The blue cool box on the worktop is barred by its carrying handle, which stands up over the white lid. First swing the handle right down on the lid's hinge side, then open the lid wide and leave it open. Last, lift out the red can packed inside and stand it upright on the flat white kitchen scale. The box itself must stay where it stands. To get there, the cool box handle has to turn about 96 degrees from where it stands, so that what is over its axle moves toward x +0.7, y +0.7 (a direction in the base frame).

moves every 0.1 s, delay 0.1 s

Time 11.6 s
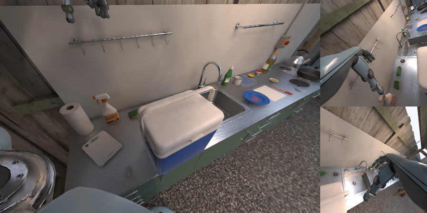C542 R558490355500600500535500594108t516523626i525655627m507655627r489656622l472656603e586489273 L448503360500600500465500406108t516477626i525345627m507345627r489344622l472344603e394512293

hold
L504502499
L509505498
L517511498500501500500
R501499499 L526516497
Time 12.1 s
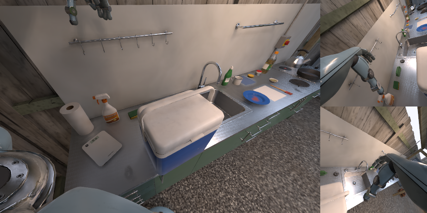C542 R558490355500600500535500594108t516523626i525655627m507655627r489656622l472656603e586489273 L451505360500600500465500406108t516477626i525345627m507345627r489344622l472344603e394512294

L535521496500501500500
L541525495501502500500
L544527494
L544528494500502500500
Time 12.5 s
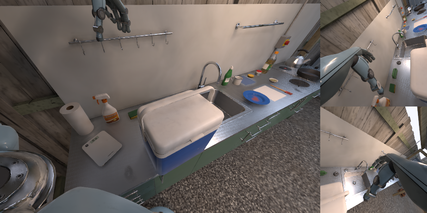C542 R558490355500600500535500594108t516523626i525655627m507655627r489656622l472656603e586489273 L466515358500600501464501407108t516477626i525345627m507345627r489344622l472344603e397515299

L544528495500502500500
L544528495501502500500
L544528494501502500500
L545528494500502500500
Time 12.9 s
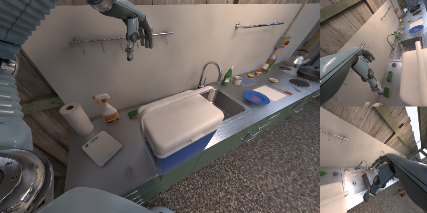C542 R558490355500600500535500594108t516523626i525655627m507655627r489656622l472656603e586488273 L486528356499600502461501408108t516477626i525345627m507345627r489344622l472344603e405520310

L545527494500502500500
L544527494500502500500
L544528494501502500500
L543528495501502500500
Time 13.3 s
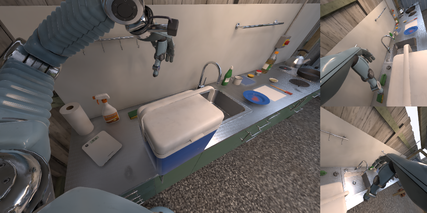C542 R558490355500600500535500594108t516523626i525655627m507655627r489656622l472656603e586489273 L506540353498600502459501409108t516477626i525345627m507345627r489344622l472344603e420526321

R500500499 L543527495500502500500
L543527495500502500500
L539529496501502500500
L531530498
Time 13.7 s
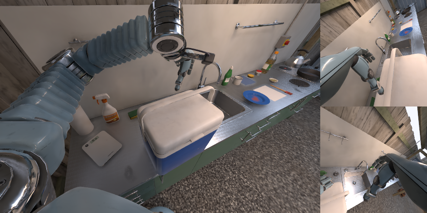C542 R558490355500600500535500594108t516523626i525655627m507655627r489656622l472656603e586489273 L525553351498600503457502410108t516477626i525345627m507345627r489344622l472344603e437532329

L520531501500501499500
L509531505
L501528509499501500500e494512498
L495523512497500501500e491508497
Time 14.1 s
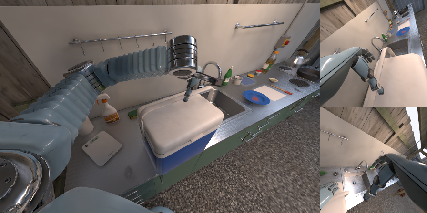C542 R558490355500600500535500594108t516523626i525655627m507655627r489656622l472656603e586489273 L533566352498600503455502410108t516477626i525345627m507345627r489344622l472344603e445540330

L491517516495500502500
L490512519494500503500
R503503499501500500500 L488509520493500503500
R505508497502499501500 L486507521493501503500
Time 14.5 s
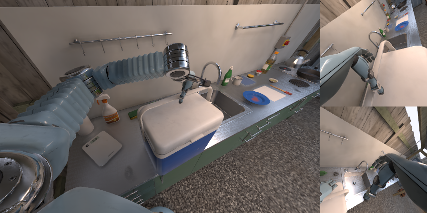C542 R559491355500600501535499594108t516523626i525655627m507655627r489656622l472656603e587489273 L529575360493600493455491411108t516477626i525345627m507345627r489344622l472344603e440543329

R510516494504497502500 L483508521493502504500
R517524492507495503500 L481510520492503505500
R523531489509493503500 L479511520492504504500
R527537487511493504500 L477511520492505504500
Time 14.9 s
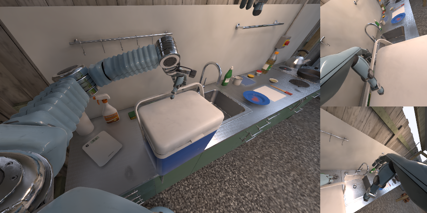C542 R564500353497600509529492595108t516523626i525655627m507655627r489656622l472656603e597496268 L521579368487598482453478415108t516477626i525345627m507345627r489344622l472344603e437543328

R528540486512492505500 L475513519491505505500
R527541486511492505500 L475515518491505505500
R527542487511492505500 L476517516490506505500
R528542487511492504500 L476519514489507506500
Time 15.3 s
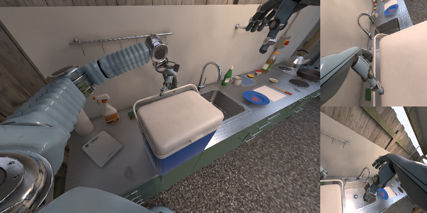C542 R577520347488595529517474595108t516523626i525655627m507655627r489656622l472656603e619518243 L508586377476592468447460425108t516477626i525344627m507345627r489344622l472344603e434543328

R528541486511492504500 L477523511489507507500
R528541487512493505500 L478526508488507507500
R528542487512493505500 L479528506488507507500
R527542487511492504500 L481529505489507507500i501502501
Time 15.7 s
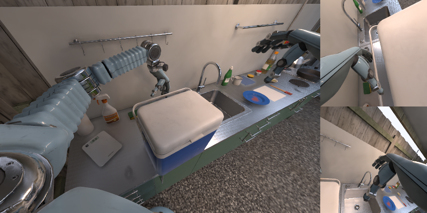C542 R588535343480588542509459591108t516523626i525655627m507655627r489656622l472656603e624526224 L499595381465583456445444438108t516477626i524344627m507345627r489344622l472344603e438544328

R527542488511492504500 L484529503490507506500
R528543488512492505500 L487528501491506505500
R526539488511493505500 L491526499493505505500
R522534489509494504500 L494521498495504504500
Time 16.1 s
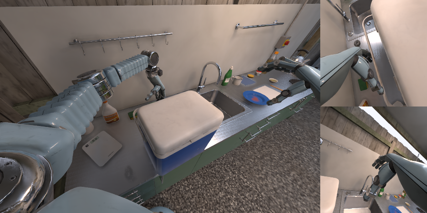C542 R600554338469578554502443582108t516523626i525655627m507655627r489656622l472656603e624532209 L492608382454572447446430453108t516477626i524344627m507345627r489344622l472344603e447547330

R516526491507495503500 L496515497497503502500i501503501
R510517494505497502500 L497511497498502501500
R505509496 L498506497499502501500i502503502
R501503498500499500500 Li502503502
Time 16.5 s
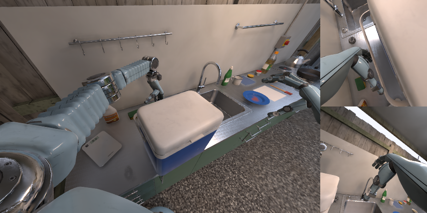C542 R606564335462571560499435576108t516523626i525655627m507655627r489656622l472656603e623538208 L490614382451567445446427458108t516477626i524345627m507345627r489344622l472344603e453549330

hold
hold
hold
Li502503501
hold
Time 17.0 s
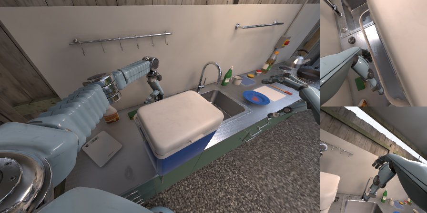C542 R606564335462571559498436576108t516523626i525655627m507655627r489656622l472656603e624538208 L490614382450567446447427458108t516477626i525345627m507345627r489344622l472344603e453549330

R499498498
R499498497
hold
hold
R499500499 L501499498
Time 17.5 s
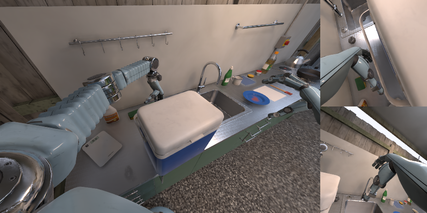C542 R606564334462571559498436576108t516523626i525655627m507655627r489656622l472656603e624538208 L490614382450567446447427458108t516477626i525345627m507345627r489344622l472344603e453549330

R495502497501499500500 L500498500
R489505494503498501500 L498496502
R481510491505497502500 L494490504
R473514489507496503500 L490484505
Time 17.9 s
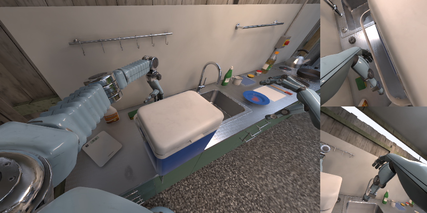C542 R602565333460569560497433574108t516523626i525655627m507655627r489656622l472656603e623540208 L489613383450567446446426459108t516477626i526347628m507345627r489344622l472344603e454549330

R465517486509495503500 L486480505502500498500i500499500
R460519485510494503500e494533496 L484478503504500496500i499498499
R458521484510493503500 L481480501506500493500
R458521484510493504500 L480484499509500490500e449499489
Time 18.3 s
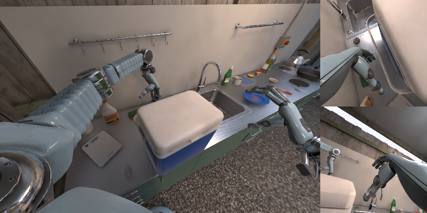C542 R584574327451557566494422562108t516523626i525655627m507655627r489656622l472656603e620557205 L482603385454573450442433455108t516477626i526346628m507345627r489344622l472344603e442545329

R458521484510493504500 L480487498511500488500i499499500e446500484
R458521484510492503500 L480490497511501487500e450503480
R458521484510492503500 L480492497511501487500e454503477
R459522485509493504500 L481492497512500487500
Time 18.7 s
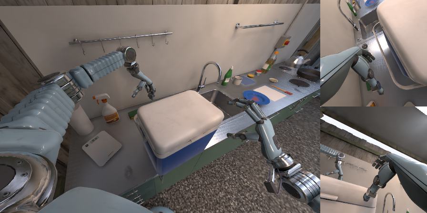C542 R565582320441543569492413548108t516523626i525655627m507655627r489656622l472656603e615572206 L474599385469588465430454445108t516477626i525344628m507345627r489344622l472344603e420546321

R459522485509493504500 L481492497512500487500
R460521485510493503500 L480492496511500487500
R464518487508494502500 L480493497511500487500
R470515489507494502500 L480493497512501487500
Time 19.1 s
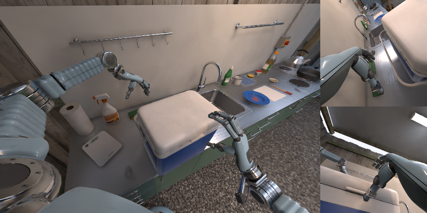C542 R547591314433529568493406534108t516523626i525655627m507655627r489656622l472656603e606586210 L466596385488598483423480439108t516477626i525344628m507345627r489344622l472344603e403547308

R478511492505495502500 L480493497512501487500
R486507495503497501500 L481493497511500487500
R494504497 L481494497511500487500
L481495496512501487500
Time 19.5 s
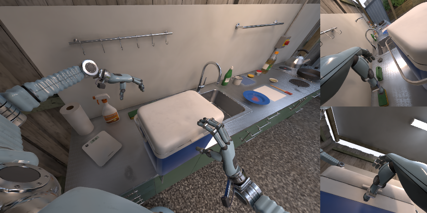C542 R540594311429524567494404528108t516523626i525655627m507655627r489656622l472656603e603590212 L460593385506600499421504439108t516477626i525344628m507345627r489344622l472344603e395548299

L485496492512501487500
L490497487511500487500
L497499479511500487500
L504500472512501487500
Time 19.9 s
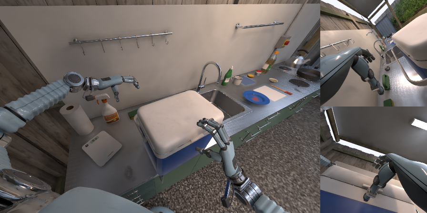C542 R540594311429524566493404528108t516523626i525655627m507655627r489656622l472656603e603590212 L455590381526595518424531442108t516477626i525344628m507345627r489344622l472344603e389557286

L509501467512501487500e501540460
L513502463511501487500e507543458
L514503461511501486500e515547456
L515503462512501486500
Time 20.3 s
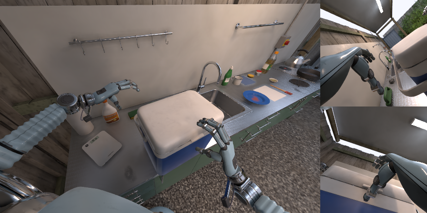C542 R540594311429525566493404528108t516523626i525655627m507655627r489656622l472656603e603590212 L459590367544583534433555451108t516477626i525344628m507345627r489344622l472344603e388574268

L515503462512501486500
L516503462512502487500
L516503462512502487500
R500500500 L516503462512502486500e544532464
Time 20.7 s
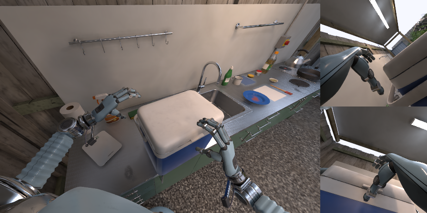C542 R540594311429525566493404528108t516523626i525655627m507655627r489656622l472656603e603590212 L465590351559565548446576464108t516477626i525344628m507345627r489344622l472344603e401594248

L517503462512502486500
L517502463512502486500
L515502467511502488500
L513502472509502490500
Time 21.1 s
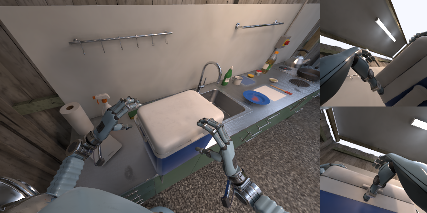C542 R539594311429524566493404528108t516523626i525655627m507655627r489656622l472656603e603590212 L472589333571539559464592482108t516477626i525344628m507345627r489344622l472344603e425607230

L511502480506502492500
L508502488504502495500
L505501494
L502500498500501499500
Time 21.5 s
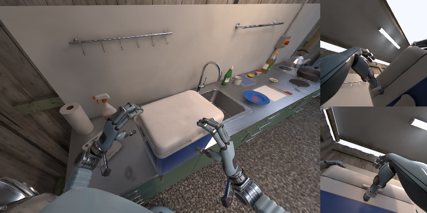C542 R539594311429524566493404528108t516523626i525655627m507655627r489656622l472656603e603590212 L475590327574530560471595488108t516477626i525344628m507345627r489344622l472344603e432609226

hold
hold
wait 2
R501501501
hold
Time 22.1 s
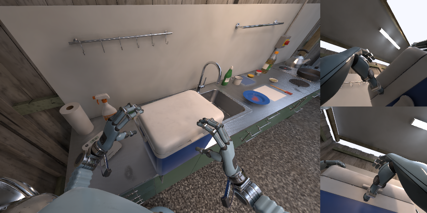C542 R539594311429524566493404528108t516523626i525655627m507655627r489656622l472656603e603590212 L475589327574530560471595488108t516477626i525344628m507345627r489344622l472344603e432609226

hold
hold
R497499505 L506502503e500501504
R494499509 L512505507e503503507
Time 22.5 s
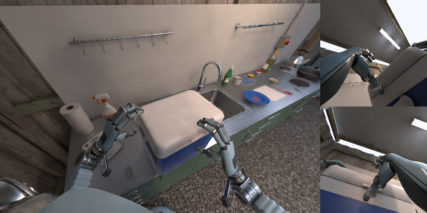C542 R539594312429524566493404528108t516523626i525655627m507655627r489656622l472656603e602591213 L476590328575530560471595489108t516477626i525344628m507345627r489344622l472344603e432609227

R494499511 L512507508e506503507
R495498510 L510507506e506503506
R496498507 L506507503e504502504
R496497506 L503509501e503502502
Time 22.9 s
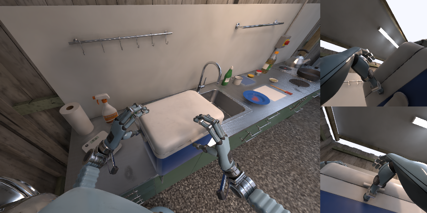C542 R537594317429525566493404528108t516523626i525655627m507655627r489656622l472656603e601592217 L481593330575530560472595488108t516477626i525344628m507345627r489344622l472344603e435610229

R497496505 L501510500e503501501
R498496503 L500510500e503501502
R499495502 L501508500e502501502
R499494502 L501507501e501501502
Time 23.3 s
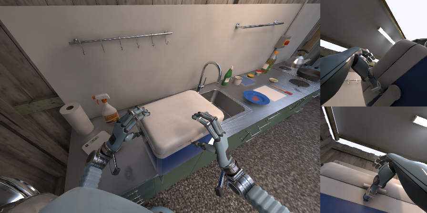C542 R536592318429525566493404529108t516522626i525655627m507655627r489656622l472656603e601592218 L481597330575529560472595489108t516475627i525344628m507345627r489344622l472344603e436611230

R499494502 L501506501500500500500e501500501
R499493501 Lt501505499
R499493501 Lt501507498
R500494502 Lt501508498
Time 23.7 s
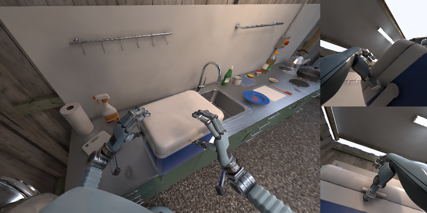C542 R536590318429525566493405529108t516522626i525655627m507655627r489656622l472656603e602591218 L481598330574529560471595489108t516472628i525344628m507345627r489344622l472344603e436611230

R500492502t500501500 Lt501509498
R499490502 Lt501509498
R499488501 Lt502510497
R498487501 L499505501t502512496
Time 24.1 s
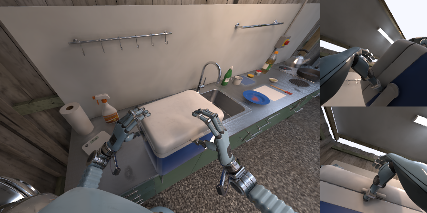C542 R536588319430525566493405529108t516522626i525655627m507655627r489656622l472656603e602591217 L481597330575529560471595489108t515472628i525344628m507345627r489344622l472344603e436611230

R499485500t500501500 L499505500t502514495
R498489501t499501500 Lt501514495
R498489502 Lt501515495
R499490501 Lt501516494
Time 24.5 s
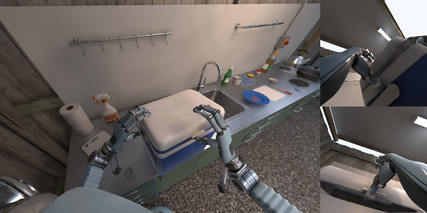C542 R536583319429525566493404528108t516524626i525655627m507655627r489656622l472656603e603590217 L481597330575528560472595490108t516474628i525344628m507345627r489344622l472344603e436611231

R499494501t500499500 Lt501518493
Lt501519492
Lt501520492
Lt501520491
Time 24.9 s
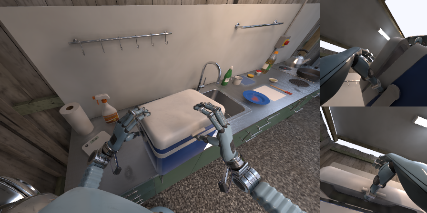C542 R536581319429524566493404528108t516522626i525655627m507655627r489656622l472656603e603589217 L481596331575527560473596491108t516477627i525344628m507345627r489344622l472344603e436611231

hold
hold
hold
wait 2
L495505499
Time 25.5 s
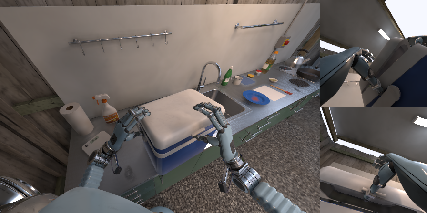C542 R536581319429524566494404528108t516522626i525655627m507655627r489656622l472656603e603589217 L482596331575527560473596491108t516478626i525344628m507345627r489344622l472344603e436611231

L492499497
R498499500 L487490494497499502500
R498498500t499501500 L482481491497499503500
R497493500501500499500 L478474488497501506500t499506497
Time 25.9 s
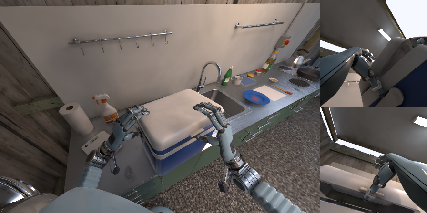C542 R536581319429524566494404528108t516522626i525655627m507655627r489656622l472656603e603589217 L480594329575528560472595489108t517487623i525344628m507345627r489344622l472344603e435610229

R497487502502499498500 L476471489497502508500t499495502
R496478505503499497500 L476477492496502510500t498492504e458480493
R494468507504500496500t501500500 L476486496495503512500t499492504
R490461510505500495500 L478495502494504514500t499494502
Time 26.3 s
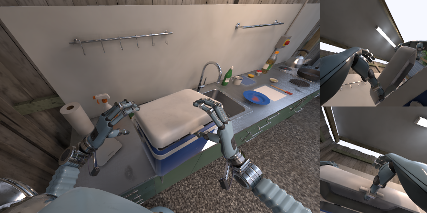C542 R535575320429525566490404526108t516523626i525655627m507655627r489656622l472656603e605588219 L469583325572541557460591485108t517484624i525344628m507345627r489344622l472344603e420603224

R488456512505499495500 L481501507494504515500
R487456515506499494500 L483505510493504514500t500501499
R485458517506499494500 L482507511493504515500t500500499
R483459520506499494500 L482508511494504515500
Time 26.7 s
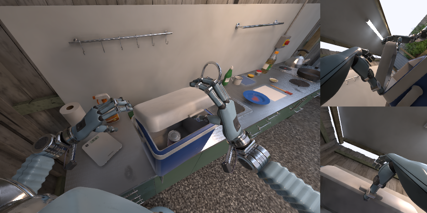C542 R529554326431526568480404517108t517523626i525655627m507655627r489656622l472656603e608582230 L459584328562564546438575479108t516478626i525345628m507345627r489344622l472344603e399590231

R481461522507500494500 L483508510494504515500
R480465525507500494500t499499500 L485507511494503515500t500502500e473469519
R480468528506499494500 L484507511494503515500
R478471531506499494500 L484508510494504515500
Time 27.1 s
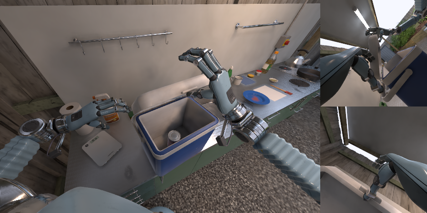C542 R521538337433527569470405508108t516522626i525655627m507655627r489656622l472656603e607575249 L451588332547581536421556477108t516476627i525344628m507345627r489344622l472344603e387577240

R477475532506500494500 L485508510493504515500
R478480532505500494500 L486507510494503514500
R479483531505500494500 L488506508496503512500
R479487530505500495500 L492504505497502508500
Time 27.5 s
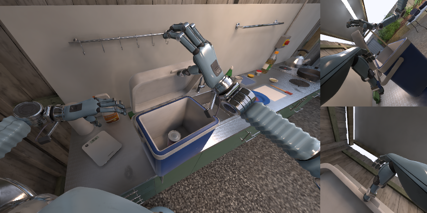C542 R512528350434527570462407501108t516522626i525655627m507655627r489656622l472656603e603567263 L445592335532591526410538478108t516477627i525345628m507345627r489344622l472344603e383568247

R480491528504500495500 L496502503498501505500
R483494525503500496500 L498501501
R486496521503500496500
R491498515502500497500 L500500499500500500500
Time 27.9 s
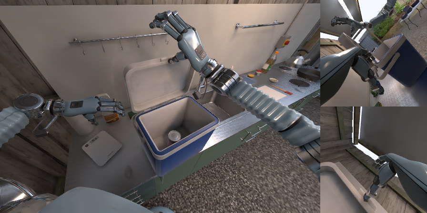C542 R503524363436528571455411494108t516522626i525655627m507655627r489656622l472656603e595558277 L442594337524594523407529479108t516477627i525344628m507345627r489344622l472344603e381563251

R495499509501500499500
R498499503
R500500500
hold
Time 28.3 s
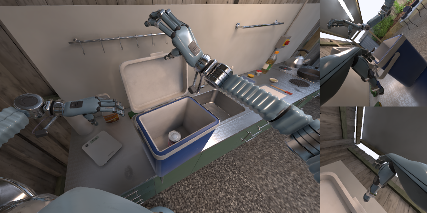C542 R500523368436528572453412492108t516522626i525655627m507655627r489656622l472656603e591555281 L442594337524594522407529479108t516477627i525344628m507345627r489344622l472344603e381563251

hold
hold
hold
R503498496 L507499500499500502500
R508496492 L515498501498501505500e496485510
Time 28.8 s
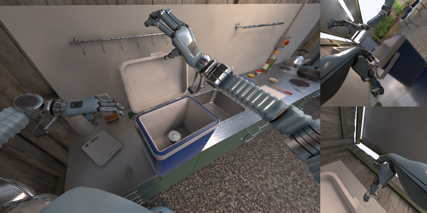C542 R501523367436528572453412492108t516522626i525655627m507655627r489656622l472656603e592555281 L443594337523595522406528479108t516477627i525344628m507345627r489344622l472344603e381562251

R517494488 L527496503497502508500e494476519
R526492486 L538495505495502510500e495468531
R535489485 L547495506494503513500e499455546
R540487486 L552495505494504515500
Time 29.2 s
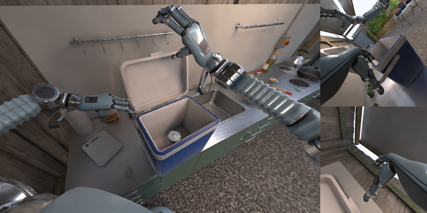C542 R509520362437528572453412493108t516522626i525655627m507655627r489656622l472656603e598554276 L455593339511598515403514480108t516477627i525345628m507345627r489344622l472344603e379553260

R536489489 L546495504495503513500
R529491492 L535495504497502510500e515477541
R524492493 L530496504497501508500e514505535
R525491493 L533497504496502508500e520526539
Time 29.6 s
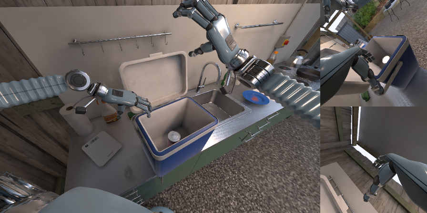C542 R523516357436528572453412492108t516522626i525655627m507655627r489656622l472656603e606549267 L472592340492599508402493484108t516477627i525345628m507345627r489344622l472344603e383535282

R533490492e516481483 L541497505496503510500e531539548
R541488490e517475479 L550497507496502511500e543535555
R545488489 L554499506496502510500e551525554
R546485488 L555499506498502509500
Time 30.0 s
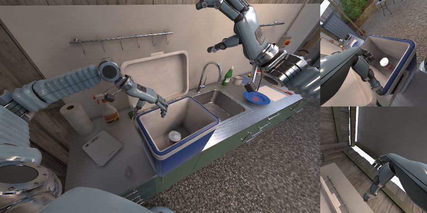C542 R539511353436528572453412493108t516522626i525655627m507655627r489656622l472656603e614540259 L491590342476597501404476488108t516477627i525345628m507345627r489344622l472344603e398548302

R544486488 L553503505498502507500
R542486489 L549507505498502505500
R543486489 L541514504499501504500
R542487489 L532523503499501502500
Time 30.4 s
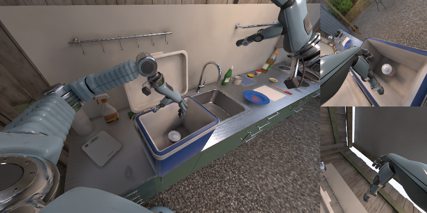C542 R562504347436528572453412493108t516522626i525655627m507655627r489656622l472656603e619532248 L514594344463593498407463492108t516477627i525345628m507345627r489344622l472344603e428554323

R537488490 L521533502500501501500
R530490492 L510541502
R520493495 L503547501
R511496497 L499547500
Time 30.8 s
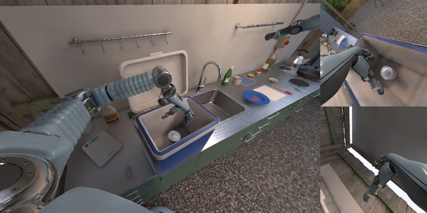C542 R575500343436528572453412492108t516522626i525655627m507655627r489656622l472656603e620529245 L521608345461592498408461493108t516477627i525345628m507345627r489344622l472344603e434560323

L498542500500500499500
R501500500 L498534500
R500500500 L499524499
L499514500
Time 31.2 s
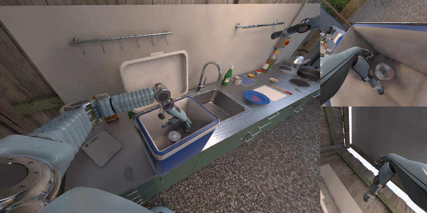C542 R577499343436528572453412492108t516522626i525655627m507655627r489656622l472656603e620529244 L521626345462592498408462493108t516477627i525345628m507345627r489344622l472344603e434570319

L499506499
hold
L500500500
hold
L500501500t500495500i500505500m500505500r500505500l500503502
L500503499
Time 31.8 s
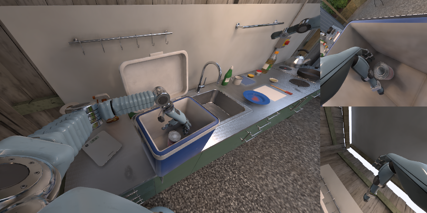C542 R577499343436528572453412493108t516522626i525655627m507655627r489656622l472656603e620529244 L521628345462593498408462493108t516477627i525345628m507345627r489344622l472344603e434571319

L501507499m500505500r500505500l500503502
L502513499t500499500m500501500l500501501
L501518498t500496501i500503501m500502501
L501522498t500499500i501500500m500501500r500501500
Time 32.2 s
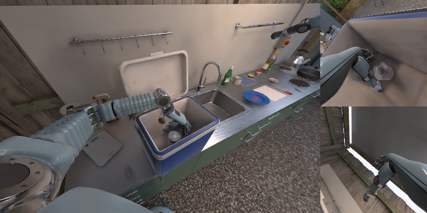C542 R577499343436528572453412493108t516522626i525655627m507655627r489656622l472656603e620529244 L521633345462592498408462493106t516472627i525350628m506350627r489350622l472348606e435573318

L501524499t500497500i500502500m500502500
L500525499t500501499i500500499m500500499
L499525499
L500522500
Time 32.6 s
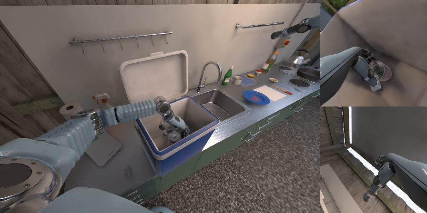C542 R577499343436528572453412493108t516522626i525655627m507655627r489656622l472656603e620529244 L522644344462592497408462493102t516470627i525351628m506351627r489350622l472348606e437578315

L500518500
L500512500
L500507500
hold
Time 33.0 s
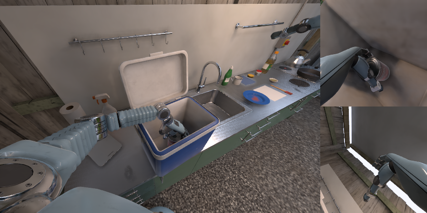C542 R577499343436528572453412493108t516522626i525655627m507655627r489656622l472656603e620529244 L522651344462592498408462493103t516471626i525351627m506351627r489350622l472348606e439581314

hold
L499500500
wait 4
Lt500497502i500509500m500509500r500508500l500506501
Lt500491502i500512500m500513500r500512500l500512500
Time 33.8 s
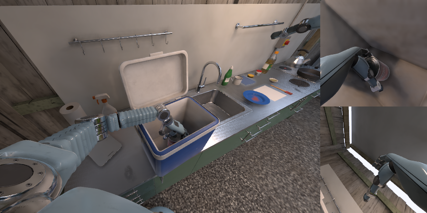C542 R577499343436528572453412492108t516522626i525655627m507655627r489656622l472656603e620529244 L522651344462593498408462493102t516471627i525353627m506353627r489352622l473349607e438581314

Lt500489501i500512500m500513501r500512500l500511499
Lt500489500m500513501r500512500l500510498
Lt500496502i500501501m500500501r500505500l500504499
Lt500494501i499506501m500503500
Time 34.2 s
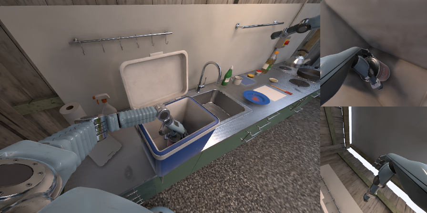C542 R577499343436528572453412492108t516522626i525655627m507655627r489656622l472656603e621529245 L522650345463593498408463493094t516470628i525359627m506359627r489367622l473364606e439581314

Lt500481501i499514502m500508500
L500504499t500478501i499519502m500512500
L500503499
L500501499t501479502
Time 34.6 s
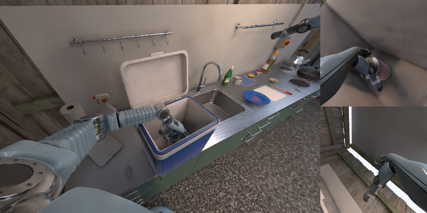C541 R577499343436528572453412492108t516522626i525655627m507655627r489656622l472656603e621529245 L522650345463593498407463493093t516468627i526358627m506357627r489366622l473364606e438580314

L500495499i498519502r500504500
L499485500m501513500
L498473500
L499460499i497518501m501512500r500501500
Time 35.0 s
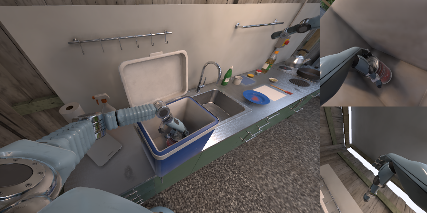C542 R577499343436528572453412493108t516522626i525655627m507655627r489656622l472656603e620529244 L521645344463593498407463493080t517458629i526363628m505361627r489368622l473364606e437579314

L500450500500500499500t500489502i498518500m501513500r500506500l500504500
R500500499 L501445500500500497500t500486500l500505500
R501500499 L501444500500500495500r500506500
L500443500500500493500t500487499m500510499e485478505
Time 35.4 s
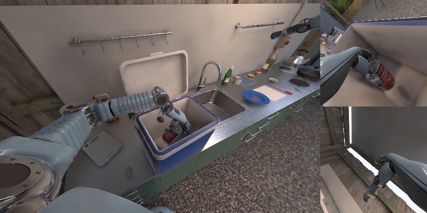C542 R577499343436528572453412492108t516522626i525655627m507655627r489656622l472656603e620529244 L521624344466594498406466493073t517456630i525368628m506366628r488372622l473368606e433571318

L499443500500500490500e484479503
L498443500500500488500
L498443499500500488500
L498444499500500488500
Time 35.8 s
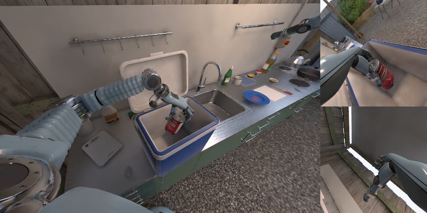C542 R577499343436528572453412492108t516522626i525655627m507655627r489656622l472656603e620529244 L521597344483599499402483493075t516457629i525367628m506365628r488372622l473369606e424561319

L498446500500500488500
L498452500500500490500
L498461499500500492500
R499500500 L499472500500500494500
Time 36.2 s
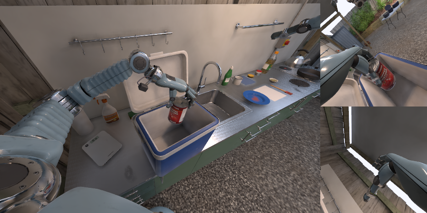C542 R577499343436528572453412492108t516522626i525655627m507655627r489656622l472656603e620529244 L521576344499600499400499493075t516457629i525367628m506365628r488372622l473369606e420556318

L500483500499500496500
L500492500
hold
hold
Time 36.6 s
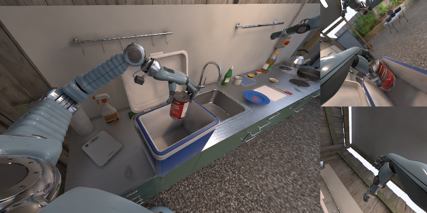C542 R577499343436528572453412493108t516522626i525655627m507655627r489656622l472656603e620529244 L521572344503600498400503493075t516457629i525367628m506365628r488372622l473369606e419556318

hold
hold
R500499499 L500498499
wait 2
L494498496
L486498493
L475499490501499499500
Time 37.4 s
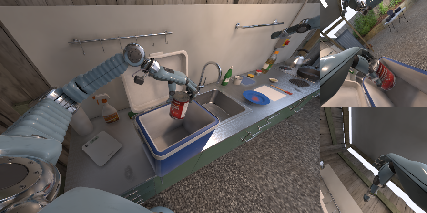C542 R577499343436528572453412493108t516522626i525655627m507655627r489656622l472656603e620529244 L519572343503600498400503493075t516457629i525367628m506365628r488372622l473369606e416556317

L465498486500499498500
L457498482500499498500
L451499480500498499500
L449499479499498499500
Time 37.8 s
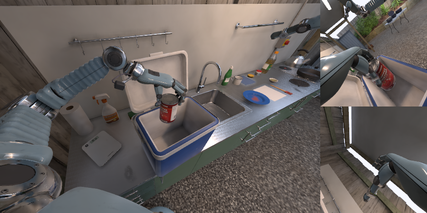C542 R577499343436528572453412492108t516522626i525655627m507655627r489656622l472656603e620529244 L503572337506600499401506491075t516457629i525367628m506365628r488372622l473369606e399553302

L450499479499498499500
R500500499 L450500479
L450501481500499500500
L452506486500499499500
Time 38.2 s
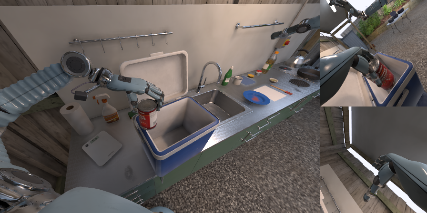C542 R577499343436528572453412492108t516522626i525655627m507655627r489656622l472656603e620529244 L484572330508600499401508488075t516457629i525367628m506365628r488372622l473369606e387551285

L453513492499499500500
L455521499499499501500
L458527505499499501500
L459531509
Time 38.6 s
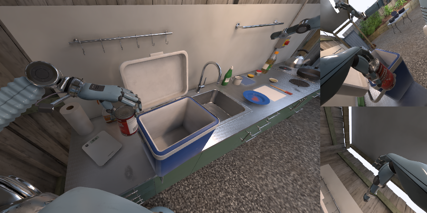C542 R577499343436528572453412492108t516522626i525655627m507655627r489656622l472656603e620529244 L461580327509600500401509486075t516457629i525367628m506365628r488372622l473369606e382562265

L459533511499499501500t499485500i498515499m501510499r501504501
L459534511e502510490
L460535511500499501500e502508494
L460535511e503508498
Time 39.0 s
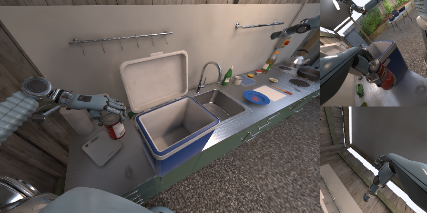C542 R577499343436528572453412493108t516522626i525655627m507655627r489656622l472656603e620529244 L445593331509600499402509484076t516458628i525366628m506365628r488372623l473369606e383567261

L459534511500499501500e504508503
L460534511e505507507
L460534511500499500500e506507511
L461535511e506506515
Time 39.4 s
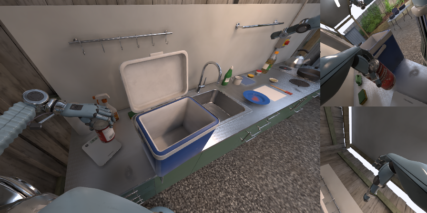C542 R577499343436528572453412493108t516522626i525655627m507655627r489656622l472656603e621529244 L427608336509600500402509483076t516458628i525366628m506365628r488372623l473369606e385571261

L463535510500499501500
L468536509
L475537507
R501500499 L484538504
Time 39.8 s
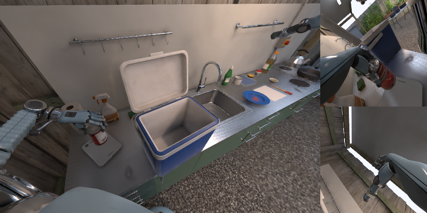C542 R577499343436528572453412493108t516522626i525655627m507655627r489656622l472656603e621529244 L411624341510600500402510482076t516458628i525366628m506365628r488372623l473369606e389574269

L492538502
L498534500
L500529500
L500521500
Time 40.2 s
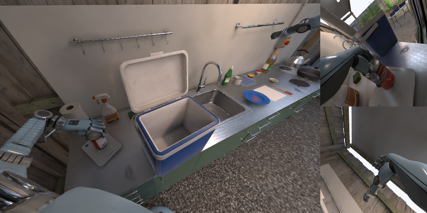C542 R577499343436528572453412493108t516522626i525655627m507655627r489656622l472656603e621529244 L406641342510600500402510482076t516458628i525366628m506365628r488372623l473369606e395578278

L501513500
L501508499
L500504499
hold
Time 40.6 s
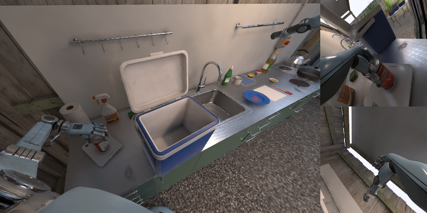C542 R577499343436528572453412493108t516522626i525655627m507655627r489656622l472656603e621529244 L407648343509600500402509482076t516458628i525366628m506365628r488372623l473369606e399580282

Lt501484501r501505500
hold
hold
L500502500t500489501i499512500m500508500r501504500
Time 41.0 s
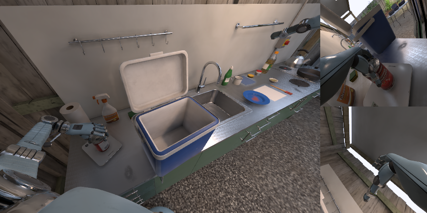C542 R577499343436528572453412492108t516522626i525655627m507655627r489656622l472656603e620529244 L406649343509600500402509482075t516457629i525366628m506364627r489372623l473369606e399580282

Lt500497500i499504500m500503500r500501500
Lt500502500i500499500m500499500r500499500l500499500
Lt500503499i500497500m500497500r500497500l500496500
Lt500505499i500495500m500495500r500495500l500495500
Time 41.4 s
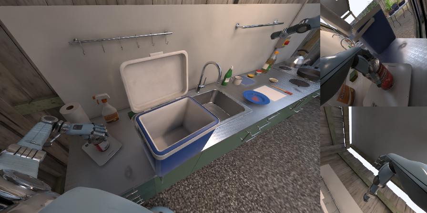C542 R577499343436528572453412492108t516522626i525655627m507655627r489656622l472656603e620529244 L406649343509600500402509482078t516459628i525365628m506364627r488371623l473368606e399580283

Lt499511500i500486500m500486499r500476501l500481500
Lt500521496i500483499m500484499r500475499l500481499
Lt500515498i500487499m500489500r500483499l499484496
Lt500508498i500495499l500497498
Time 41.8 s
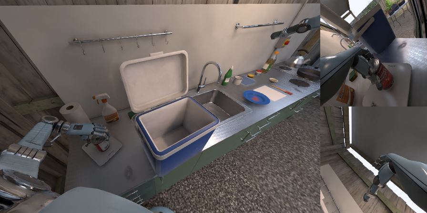C542 R577499343436528572453412493108t516522626i525655627m507655627r489656622l472656603e620529244 L406649342509600500402509482102t516470628i525352628m506351627r488350624l473349606e399580283

Lt500499500
hold
Lt500499500l499497498
Lt500500499
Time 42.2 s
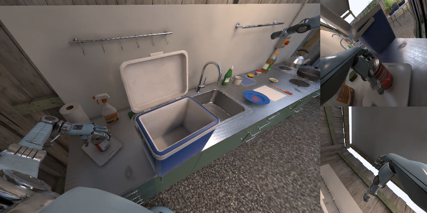C542 R577499343436528572453412492108t516522626i525655627m507655627r489656622l472656603e620529244 L406649343509600500402509482108t516475627i525347627m506346627r488345623l474349607e399580283

hold
L500499499
L500496499t500501500
L500492500
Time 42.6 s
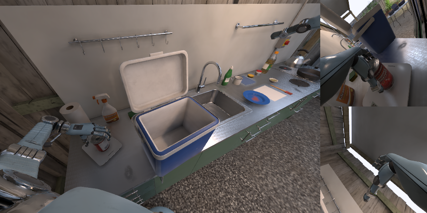C542 R577499343436528572453412493108t516522626i525655627m507655627r489656622l472656603e620529244 L406649342509600500402509482108t517474626i525347627m506346627r488345623l473346605e399580283

L500486500
L500480499
L499474499
L499469499
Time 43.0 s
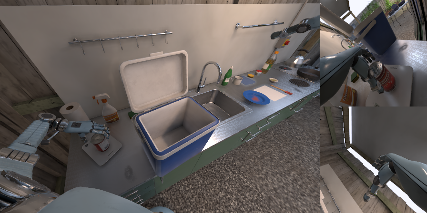C542 R577499343436528572453412492108t516522626i525655627m507655627r489656622l472656603e620529244 L406642342509600500402508482108t516475626i525347627m506346627r488345623l473346605e395578277

L497466499
L495465499e488484491
L494467499e489483493
L494471498
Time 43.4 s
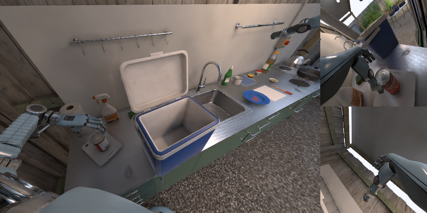C542 R577499343436528572453412492108t516522626i525655627m507655627r489656622l472656603e620529244 L405628342509600500402508482108t516475626i525347627m506346627r488345623l473346605e390574274

L495478498
L497486499
L499493500
hold
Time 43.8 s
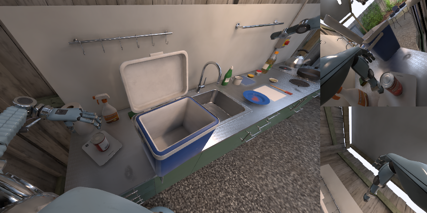C542 R577499343436528572453412492108t516522626i525655627m507655627r489656622l472656603e620529244 L403618342509600500402509482108t516475626i525347627m506346627r488345623l473346605e387569272

hold
hold
hold
hold
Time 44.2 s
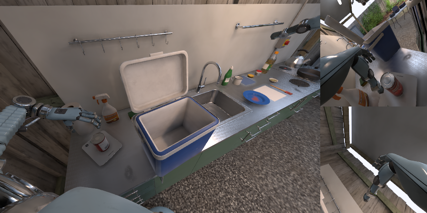C542 R577499343436528572453412493108t516522626i525655627m507655627r489656622l472656603e620529244 L403618342509600500402509482108t516475626i525347627m506346627r488345623l473346605e387569273

hold
hold
hold
hold
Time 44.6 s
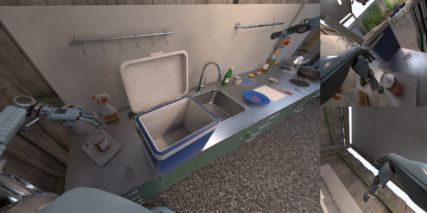C542 R577499343436528572453412493108t516522626i525655627m507655627r489656622l472656603e620529244 L403618342509600500402509482108t516475626i525347627m506346627r488345623l473346605e387569273

done
